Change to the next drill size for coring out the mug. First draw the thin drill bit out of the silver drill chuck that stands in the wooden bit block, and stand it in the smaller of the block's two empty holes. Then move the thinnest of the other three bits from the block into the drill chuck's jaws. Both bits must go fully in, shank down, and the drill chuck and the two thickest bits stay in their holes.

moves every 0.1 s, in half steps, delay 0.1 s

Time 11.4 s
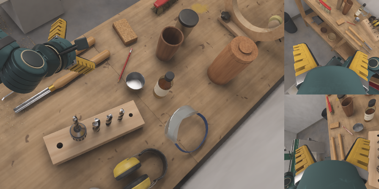C567 R483646339540558571562540432087e394599349 L412639469572566481482491402087e298604450

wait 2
R504498501498502498500
R512496502497504493500
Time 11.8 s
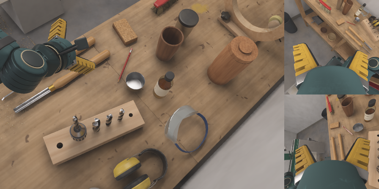C567 R483646339540558571562540432087e394599349 L412639469572566481482491402087e298604450

R518494504498506489500
R524492505497508485500
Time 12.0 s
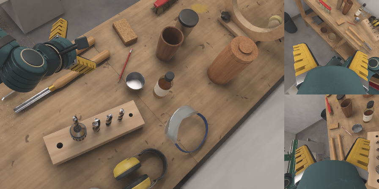C567 R484646339542558570561538431087e394599350 L412639469572566481482491402087e298604450

R527490505494510480500
R534486505492514478500
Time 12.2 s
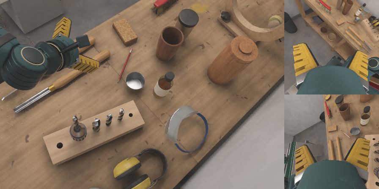C567 R487645339547556568561534429087e393599350 L412639469572566481482491402087e298604450

R536482503491518476500
R538478502491520474500
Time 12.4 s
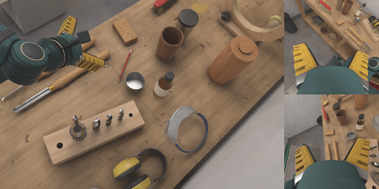C567 R490644340555554563560527425087e392599350 L412639469572566481482491402087e298604450

R538474502489522473500
R539472498489526473500e475500501
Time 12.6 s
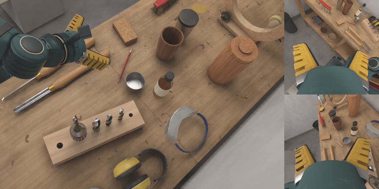C567 R495641340565550557557518420087e390599351 L412639469572566481482491402087e298604450

R536470495489528473500e472500498
R531468490487532473500
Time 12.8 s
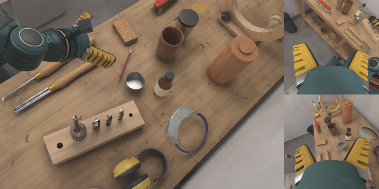C567 R499638340575545549550509414087e388599352 L412639469572566481482491402087e298604450

R525470487487534475500
R518470483488536479500
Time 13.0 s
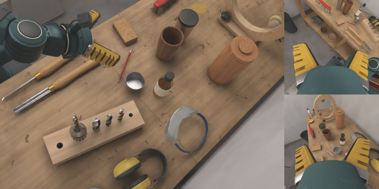C567 R503635339584539537541500409087e385599352 L412639469572566481482491402087e298604450

R511474478489540484500e469502500
R502484470492542488500e470504496
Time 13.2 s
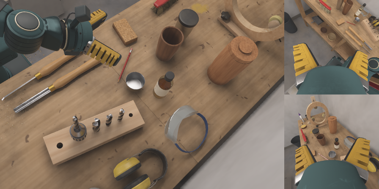C567 R505631337591534524528493404087e382599353 L412639469572566481482491402087e298604450

R494494460497544493500e475504495
R487508453502546500500e481502494
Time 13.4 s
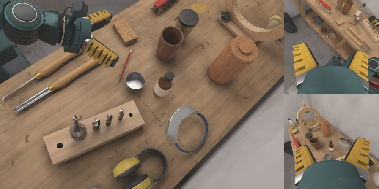C567 R505630334595530508512489401087e379599352 L412639469572566481482491402087e298604450

R482522445509550504500e487502493
R475534442515552507500e491502492
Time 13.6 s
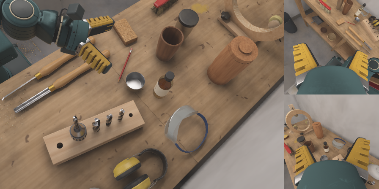C567 R504630329595530492495490401087e377599352 L412639469572566481482491402087e298604450

R467544440516554509500e494502491
R460548445516550511500e498502489
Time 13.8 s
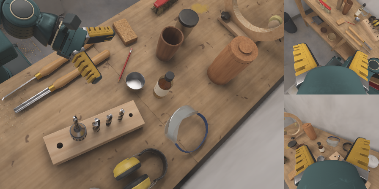C567 R501634322591533475476495403087e376600351 L412639469572566481482491402087e298604450

R456548453516548511500e500502490
R455548460514544513500e500502490
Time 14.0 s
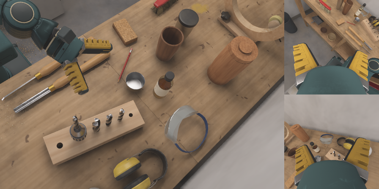C567 R497639316584539461458500409087e375600349 L412639469572566481482491402087e298604450

R456544467512540513500e502502490
R454540473512538513500e502502492
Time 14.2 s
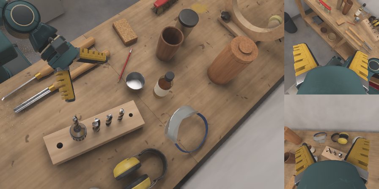C567 R492644312574545450443502418087e375600348 L412639469572566481482491402087e298604450

R457536479510532512500e501502494
R462530484506526511500e501502494
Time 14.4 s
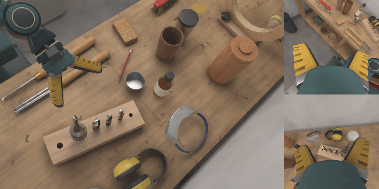C567 R487649309564550442431503427087e375600348 L412639469572566481482491402087e298604450

R468522487504522509500e503500495
R475518491505518507500e503500496
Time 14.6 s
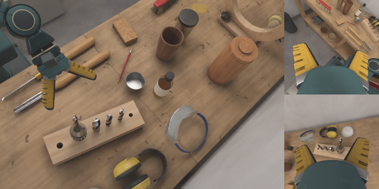C567 R481653306554555436423501436087e375600347 L412639469572566481482491402087e298604450

R483514495503512505500e503500496
R490508498501506504500
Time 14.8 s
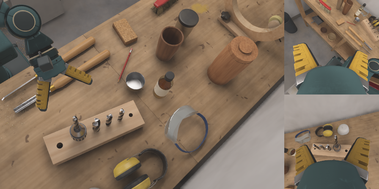C567 R479654306550557434420501440087e375600346 L412639469572566481482491402087e298604450

R496502499
hold
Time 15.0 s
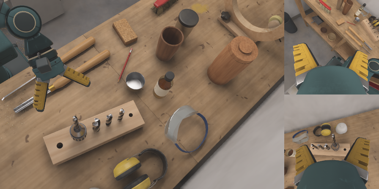C567 R478655305547558434418500442087e375600346 L412639469572566481482491402087e298604450

hold
hold
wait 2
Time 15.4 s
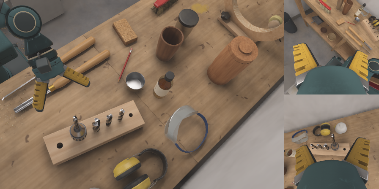C567 R478655305547558433418500442087e375600346 L412639469572566481482491402087e298604450

R506514489500500500477
R515530478500500500460
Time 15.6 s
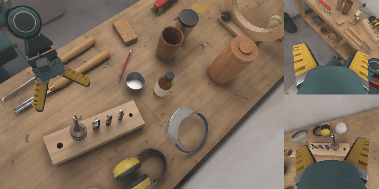C567 R478655305547558433418500442087e375600346 L412639469572566481482491402087e298604450

R520538473500500500460
R520538471500500500460
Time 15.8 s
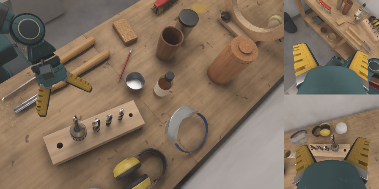C567 R480660302547558433418500442087e378600346 L412639469572566481482491402087e298604450

R517530475
R515522478500500500460
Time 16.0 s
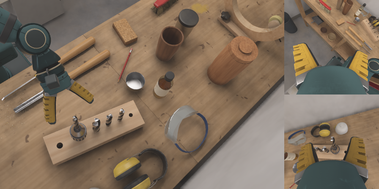C567 R482664299547558433418500442065e383600345 L412639469572566481482491402087e298604450

R512518480500500500482
R511514484
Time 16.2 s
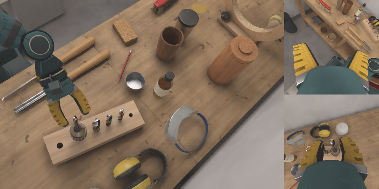C567 R484666297547558434418500442037e386600345 L412639469572566481482491402087e298604450

R506508491
hold
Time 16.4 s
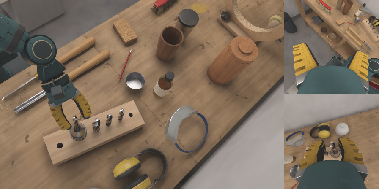C567 R485667295547558433418500442036e389600344 L412639469572566481482491402087e298604450

hold
R500498500500500500464
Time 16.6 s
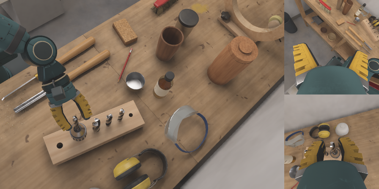C567 R485667295547558433418500442036e389600344 L412639469572566481482491402087e298604450

hold
hold
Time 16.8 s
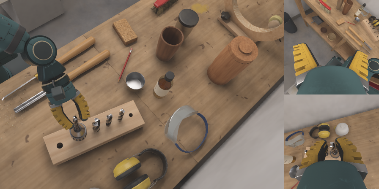C567 R485667295547558433418500442012e389600344 L412639469572566481482491402087e298604450

hold
hold
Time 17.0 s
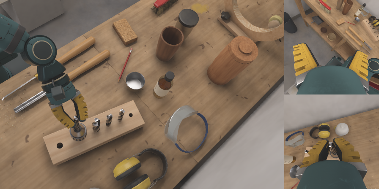C567 R485667295547558433418500442010e389600344 L412639469572566481482491402087e298604450

R500502500
hold
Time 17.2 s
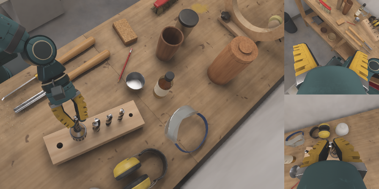C567 R485667295547558433418500442009e389600344 L412639469572566481482491402087e298604450

hold
R502478500
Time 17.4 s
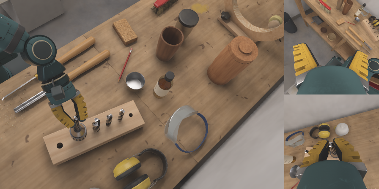C567 R485667295547558433418500442009e389600344 L412639469572566481482491402087e298604450

R502452500
R500432500500504500500
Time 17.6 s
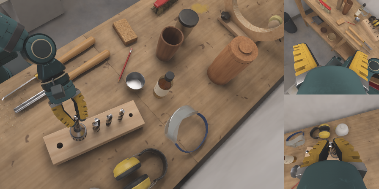C567 R485664295547558433418500442009e388600345 L413639469572566481482491402087e298604450

R505424503498508502500
R536434515495514507500
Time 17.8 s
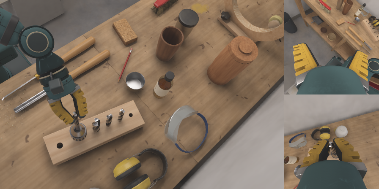C567 R485656295545558432417499444009e385600345 L412639469572566481482491402087e298604450

R567452530494520511500
R588478540494522509500
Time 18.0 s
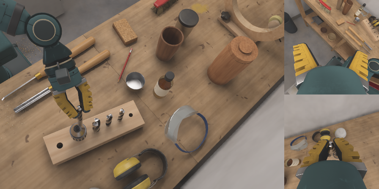C567 R490649297539558429414496449009e388600344 L412639469573566481482491402087e298604450

R595494544494520509500
R599498546494518509500
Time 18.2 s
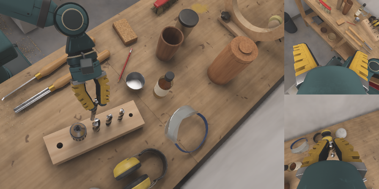C567 R500647302531558425410491457009e399601344 L412639469572566481482491402087e298604450

R597500544495518507500
R599506546495520507500
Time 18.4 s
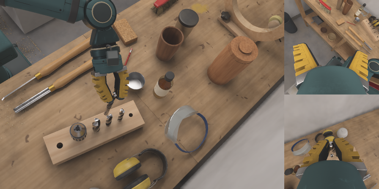C567 R511647307523558422408487463009e413604344 L412639469573566481482491402087e297604450

R593518543494520509500
R582540539494516509500
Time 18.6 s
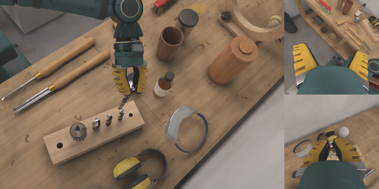C567 R522648312515558420406484471009e427609345 L412639469572566481482491402087e297604450

R567564532495512505500
R545586519498508502500
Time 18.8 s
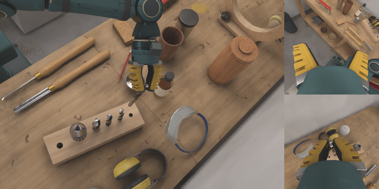C567 R530654316508557418405480477009e440616348 L412639469572566481482491402087e297604450

R525600509
R507604504
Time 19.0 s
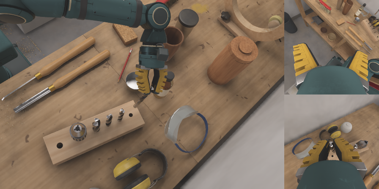C567 R535664318506556417404479480009e448622350 L413639469572566481482491402087e297604450

R500598502
R500576500
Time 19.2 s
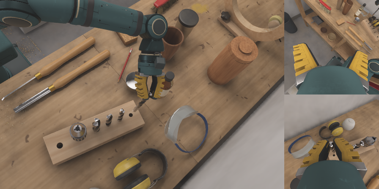C567 R535675318506556417404480479009e451625350 L412639469572566481482491402087e298604450

R500548500
R498528500
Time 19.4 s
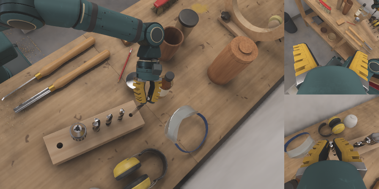C567 R535683318506556417404480479009e453627350 L413639469572566481482491402087e298604450

R498514500
R500506500
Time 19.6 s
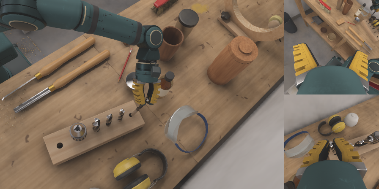C567 R535686318506556417404480479009e454628350 L412639469572566481482491402087e298604450

hold
hold
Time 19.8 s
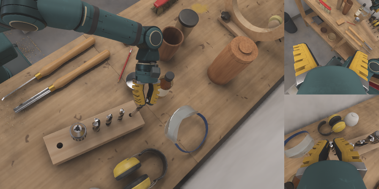C567 R535686318506556417404480479009e454628350 L412639469572566481482491402087e298604450

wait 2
R498500502
R493504503
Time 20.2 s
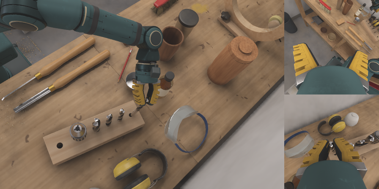C567 R535686318506556417404480479009e454628350 L412639469572566481482491402087e298604450

R489504502
R492506500
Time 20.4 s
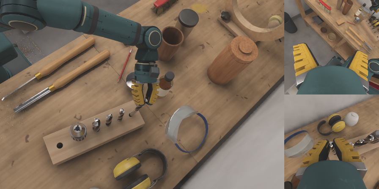C567 R534687319506556417404480479009e454628350 L412639469572566481482491402087e298604450

R498508502
R504508501
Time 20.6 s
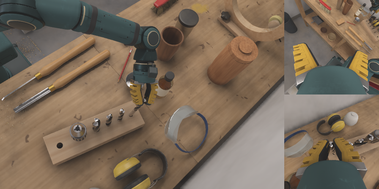C567 R533687319506556417404480479009e453627350 L412639469572566481482491402087e298604450

R508504502
R508502502
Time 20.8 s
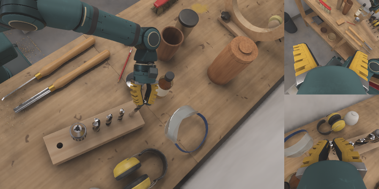C567 R534688319506556418404480479008e454628350 L412639469572566481482491402087e298604450

R504504501
R500506500
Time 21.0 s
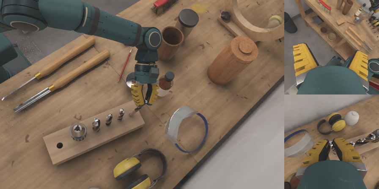C567 R535688319506556418404479479008e454628350 L412639469572566481482491402087e298604450

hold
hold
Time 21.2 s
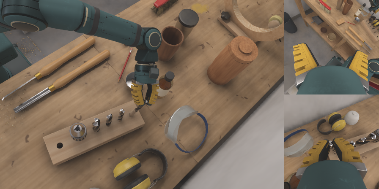C567 R535689319506556418404479479009e455629350 L412639469572566481482491402087e298604450

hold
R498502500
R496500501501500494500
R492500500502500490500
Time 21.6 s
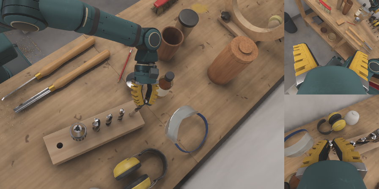C567 R534689319506556418404479479009e454628350 L412639469572566481482491402087e298604450

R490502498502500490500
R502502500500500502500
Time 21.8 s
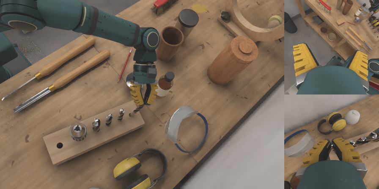C567 R534689319508556418404483479000e453627350 L412639469572566481482491402087e298604450

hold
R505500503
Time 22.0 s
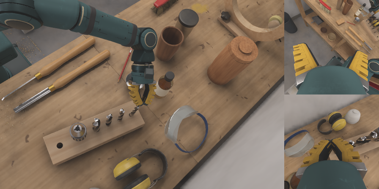C567 R533689319508556418404484479000e453627350 L412639469572566481482491402087e298604450

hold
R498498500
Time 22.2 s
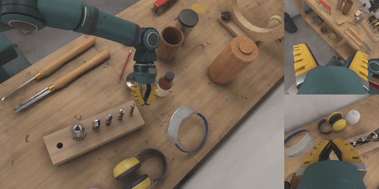C567 R534689319508556418404482479000e454628350 L412639469572566481482491402087e298604450

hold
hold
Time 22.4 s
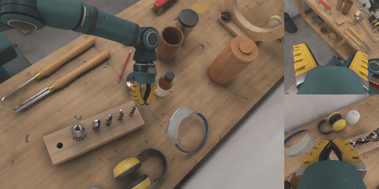C567 R534689319508556418404483479000e453627350 L412639469572566481482491402087e298604450

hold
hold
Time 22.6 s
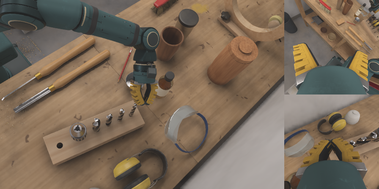C567 R534689319508556418404482479000e453627350 L412639469572566481482491402087e298604450

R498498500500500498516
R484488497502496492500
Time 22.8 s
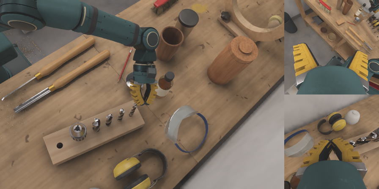C567 R534689319508556418404483479000e453627350 L412639469572566481482491402087e298604450

R464478495502490488520
R445484491501486484500
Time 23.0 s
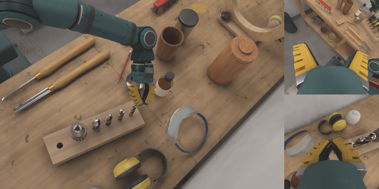C567 R532687319512556418404486477006e451625349 L413639469572566481482491402087e298604450

R435498489502484480500
R443508491503488484500
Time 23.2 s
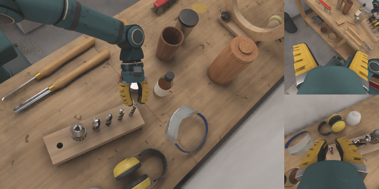C567 R525686318520556419404493471022e444619348 L412639469572566481482491402087e298604450

R458510494504492491500
R478506498501496494500
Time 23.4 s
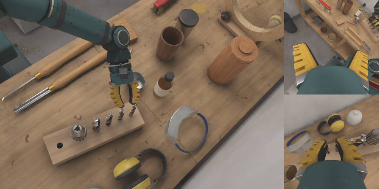C567 R518687317528555421406499466022e435613346 L412639469572566481482491402087e298604450

R492502498500498498500
hold
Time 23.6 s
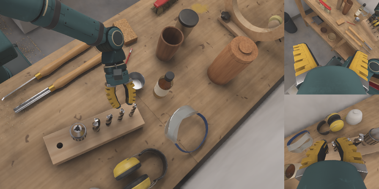C567 R517687317529555422406501466022e434613345 L412639469572566481482491402087e298604450

hold
hold
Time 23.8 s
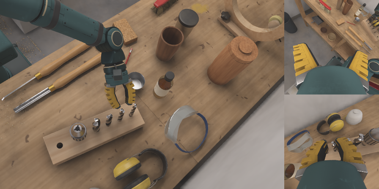C567 R517687316529555422406500465022e434613345 L412639469572566481482491402087e298604450

R503514495
R505528487
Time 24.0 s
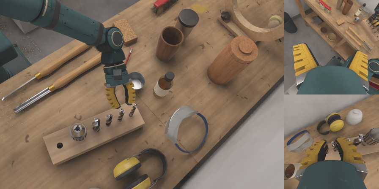C567 R517688316529555422406500465022e434613345 L412639469572566481482491402087e298604450

R505534485
R505530487
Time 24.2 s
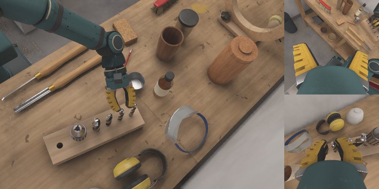C567 R518691315529555422406500466022e436614345 L412639469572566481482491402087e298604450

R504526489
R504522491
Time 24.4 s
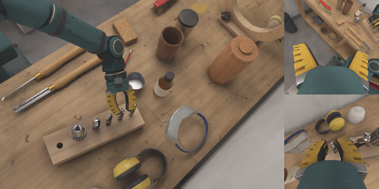C567 R518695313529555422406500466022e438615345 L412639469572566481482491402087e298604450

hold
R500504498
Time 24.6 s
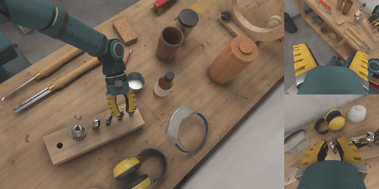C567 R519697312529555422406500466022e439616345 L412639469572566481482491402087e298604450

hold
R500500500500500500478
hold
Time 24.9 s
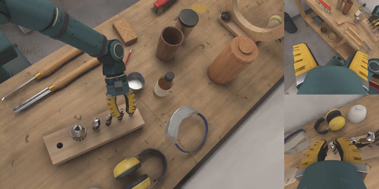C567 R519697312529555422406500466022e439617345 L412639469572566481482491402087e298604450

hold
hold
hold
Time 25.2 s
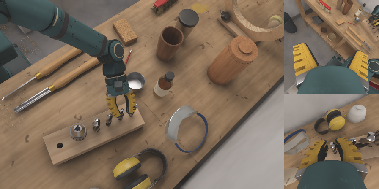C567 R519697312529555422406500466020e439617345 L412639469572566481482491402087e298604450

hold
hold
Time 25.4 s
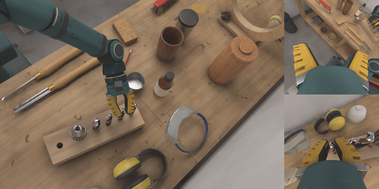C567 R519697312529555422406500466013e439616345 L412639469572566481482491402087e298604450

R500502500
hold
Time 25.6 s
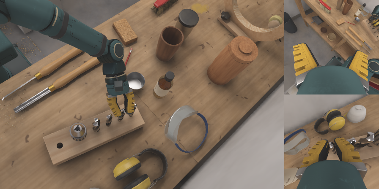C567 R519697312529555422406500466012e439616345 L412639469572566481482491402087e298604450

hold
R500478500
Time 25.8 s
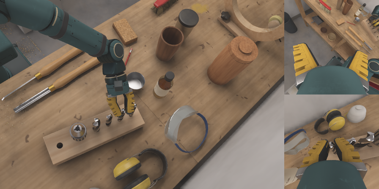C567 R519697312529555422406500466012e439616345 L412639469572566481482491402087e298604450

R500452500
R500432500500498500500
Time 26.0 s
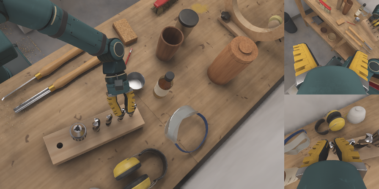C567 R519693312529555422406500465012e438616345 L413639469572566481482491402087e298604450

R500420500498496502500
R500404500497494504500
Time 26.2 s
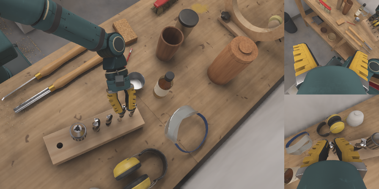C567 R519685312530555422407500464012e435613345 L412639469572566481482491402087e298604450

R498396498496490507500
R496390497494488509500
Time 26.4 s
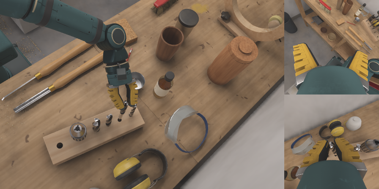C567 R519675312531555422408498462012e430611345 L412639469572566481482491402087e298604450

R493390496494488509500
R474400487494486509500
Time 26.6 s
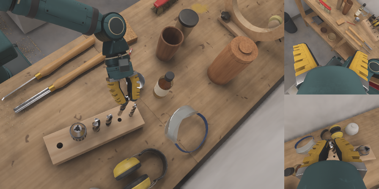C567 R518662312532554423410493457012e424608345 L412639469572566481482491402087e298604450

R450418474494484509500
R426446463494486509500
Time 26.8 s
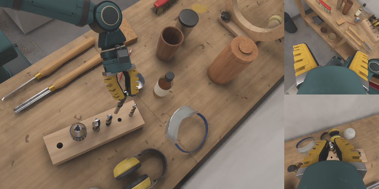C567 R513650309536554424414488451012e413604344 L413639469572566481482491402087e298604450

R411474456494488509500
R411504456494488509500
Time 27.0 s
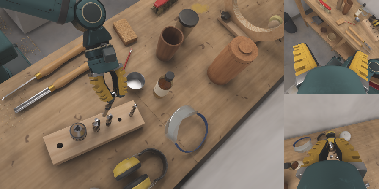C567 R505647306537554424416485448012e407603343 L412639469572566481482491402087e298604450

R418524459495490507500
R448536473497494504500e460494508
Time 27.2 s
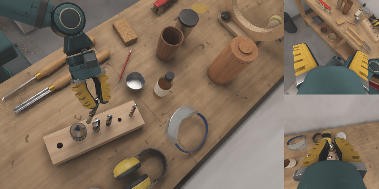C567 R496648301539553425419481445012e397601343 L412639469572566481482491402087e298604450

R480536490
R498528500
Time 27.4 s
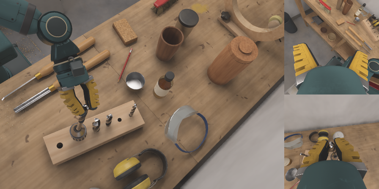C567 R491652298540553425420480443012e392600344 L412639469572566481482491402087e298604450

R502518500
R498508500
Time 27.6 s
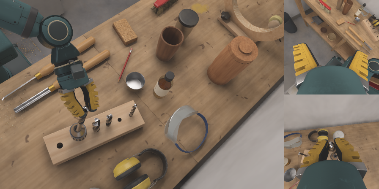C567 R491655298540553425420480443012e392600344 L413639469572566481482491402087e298604450

hold
hold
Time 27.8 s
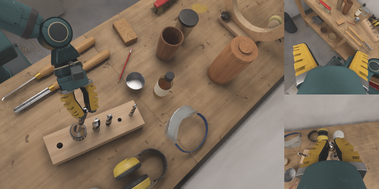C567 R491656298540553425420480443012e393600344 L412639469572566481482491402087e298604450

hold
hold
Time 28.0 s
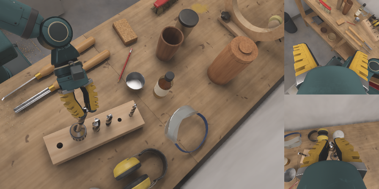C567 R491656298540553425420480443012e393600344 L412639469572566481482491402087e298604450

hold
R498500502
R493502503
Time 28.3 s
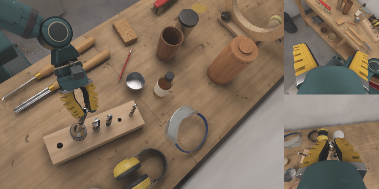C567 R491656298540553425420480443012e393600344 L412639469572566481482491402087e298604450

R491504504
R491504504
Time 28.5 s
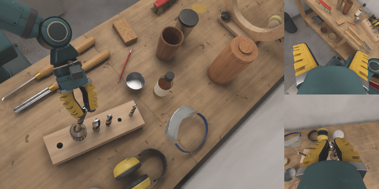C567 R490656299540553425420480443012e392600344 L412639469572566481482491402087e298604450

R495506503
R500508502
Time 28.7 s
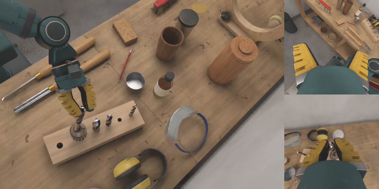C567 R489657299540553425420480443012e392600344 L412639469572566481482491402087e298604450

R505506503
R509502506
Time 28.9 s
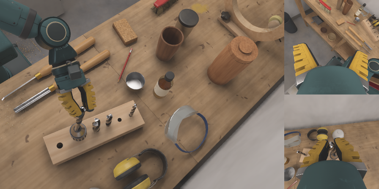C567 R489658299540553425420480444012e392600344 L412639469572566481482491402087e298604450

R505502505
R500506502
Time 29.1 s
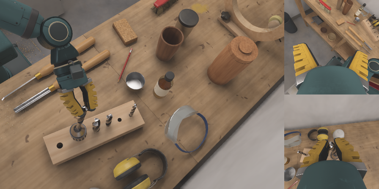C567 R490658300540553425420480444012e393600344 L412639469572566481482491402087e298604450

hold
R498502498
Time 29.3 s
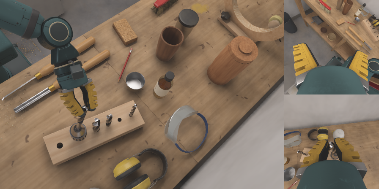C567 R490659300540553425420480443012e393600344 L412639469572566481482491402087e298604450

hold
hold
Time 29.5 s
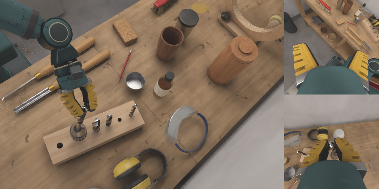C567 R490659300540553425420480443012e393600344 L412639469572566481482491402087e298604450

R498498500502500500500
R491500494507500493500
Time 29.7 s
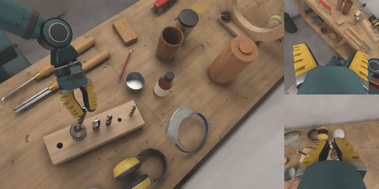C567 R490659300540553425420480443012e393600344 L412639469572566481482491402087e298604450

R482502486511500486500
R477506483514500482500
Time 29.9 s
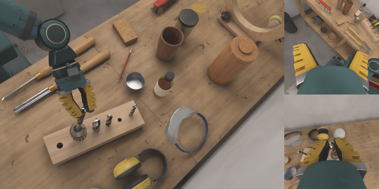C567 R489659299542554427419485443012e392600344 L412639469572566481482491402087e298604450

R478512485513500484500
R484518489509500487500
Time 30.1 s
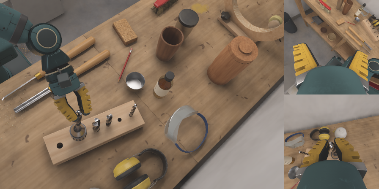C567 R486660297545555430418494442012e388600344 L412639469572566481482491402087e298604450

R489522492506500491500
R495520497
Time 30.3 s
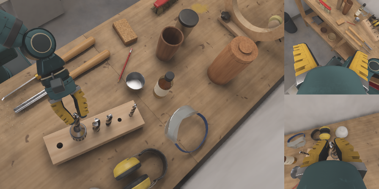C567 R485662296548555431418499442012e386600344 L412639469572566481482491402087e298604450

R498518500
R500512500
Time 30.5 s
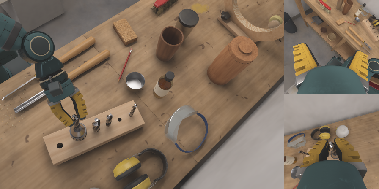C567 R484664296548555432418500442012e386600344 L412639469572566481482491402087e298604450

R500508500500500500524
hold
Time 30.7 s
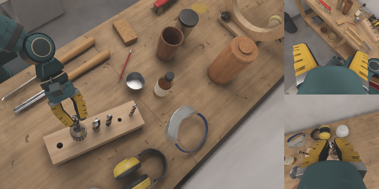C567 R485666296548555432418500442012e387600344 L412639469572566481482491402087e298604450

hold
hold
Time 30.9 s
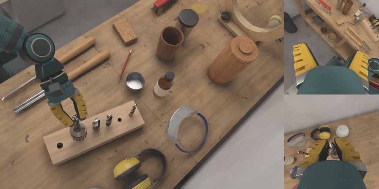C567 R484666296549555432418500442020e387600344 L412639469572566481482491402087e298604450

hold
hold
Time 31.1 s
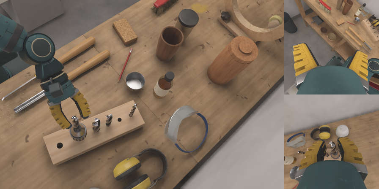C567 R485666296548555432418500442032e387600344 L412639469572566481482491402087e298604450

hold
hold
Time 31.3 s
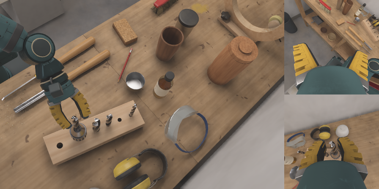C567 R484666296548555432418500442032e387600344 L412639469572566481482491402087e298604450

R486484520500500500540
R469464541500500500540
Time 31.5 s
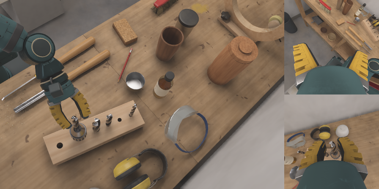C567 R484666296548555432418500442032e387600344 L412639469572566481482491402087e298604450

R460444555500500500540
R460434557500500500540
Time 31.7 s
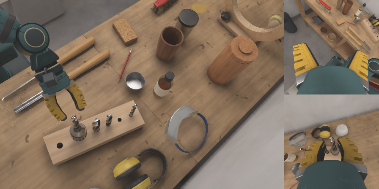C567 R479659303549555432418500442037e378600345 L412639469572566481482491402087e298604450

R468440547502500500540
R477452534502500500527
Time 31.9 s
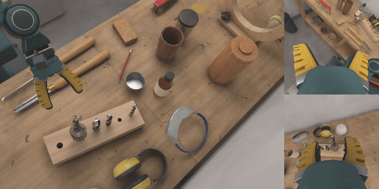C567 R476653307549555432419500442071e374601346 L412639469572566481482491402087e298604450

R488474518
hold
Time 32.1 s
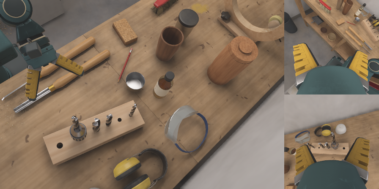C567 R474649311549555432419501442087e369602346 L412639469572566481482491402087e298604450

R502500500
hold
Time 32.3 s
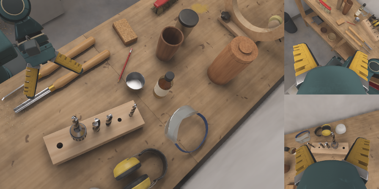C567 R474649311549555432418501442087e368602346 L412639469572566481482491402087e298604450

hold
hold
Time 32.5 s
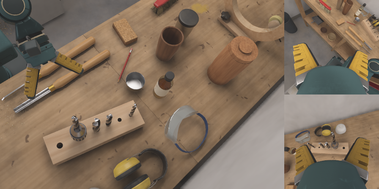C567 R474649311549555432418501442087e368602346 L412639469572566481482491402087e298604450

R500500500
hold
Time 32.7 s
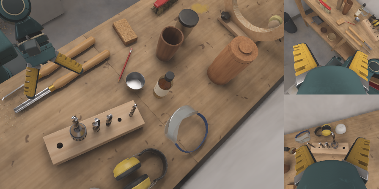C567 R474649311549555432418501442087e368602346 L412639469572566481482491402087e298604450

hold
hold
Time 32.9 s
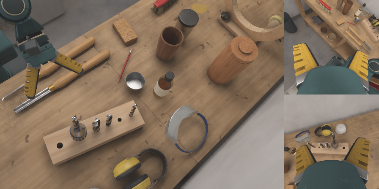C567 R474649311549555432418501442087e368602346 L412639469572566481482491402087e298604450

hold
hold
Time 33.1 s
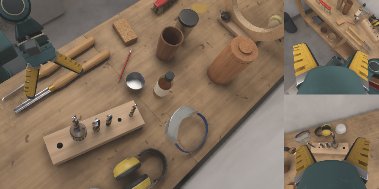C567 R474649311549555432418501442087e368602346 L412639469572566481482491402087e298604450

hold
hold
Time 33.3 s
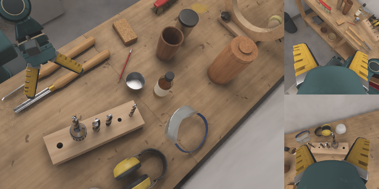C567 R474649311549555432418501442087e368602346 L412639469572566481482491402087e298604450

done
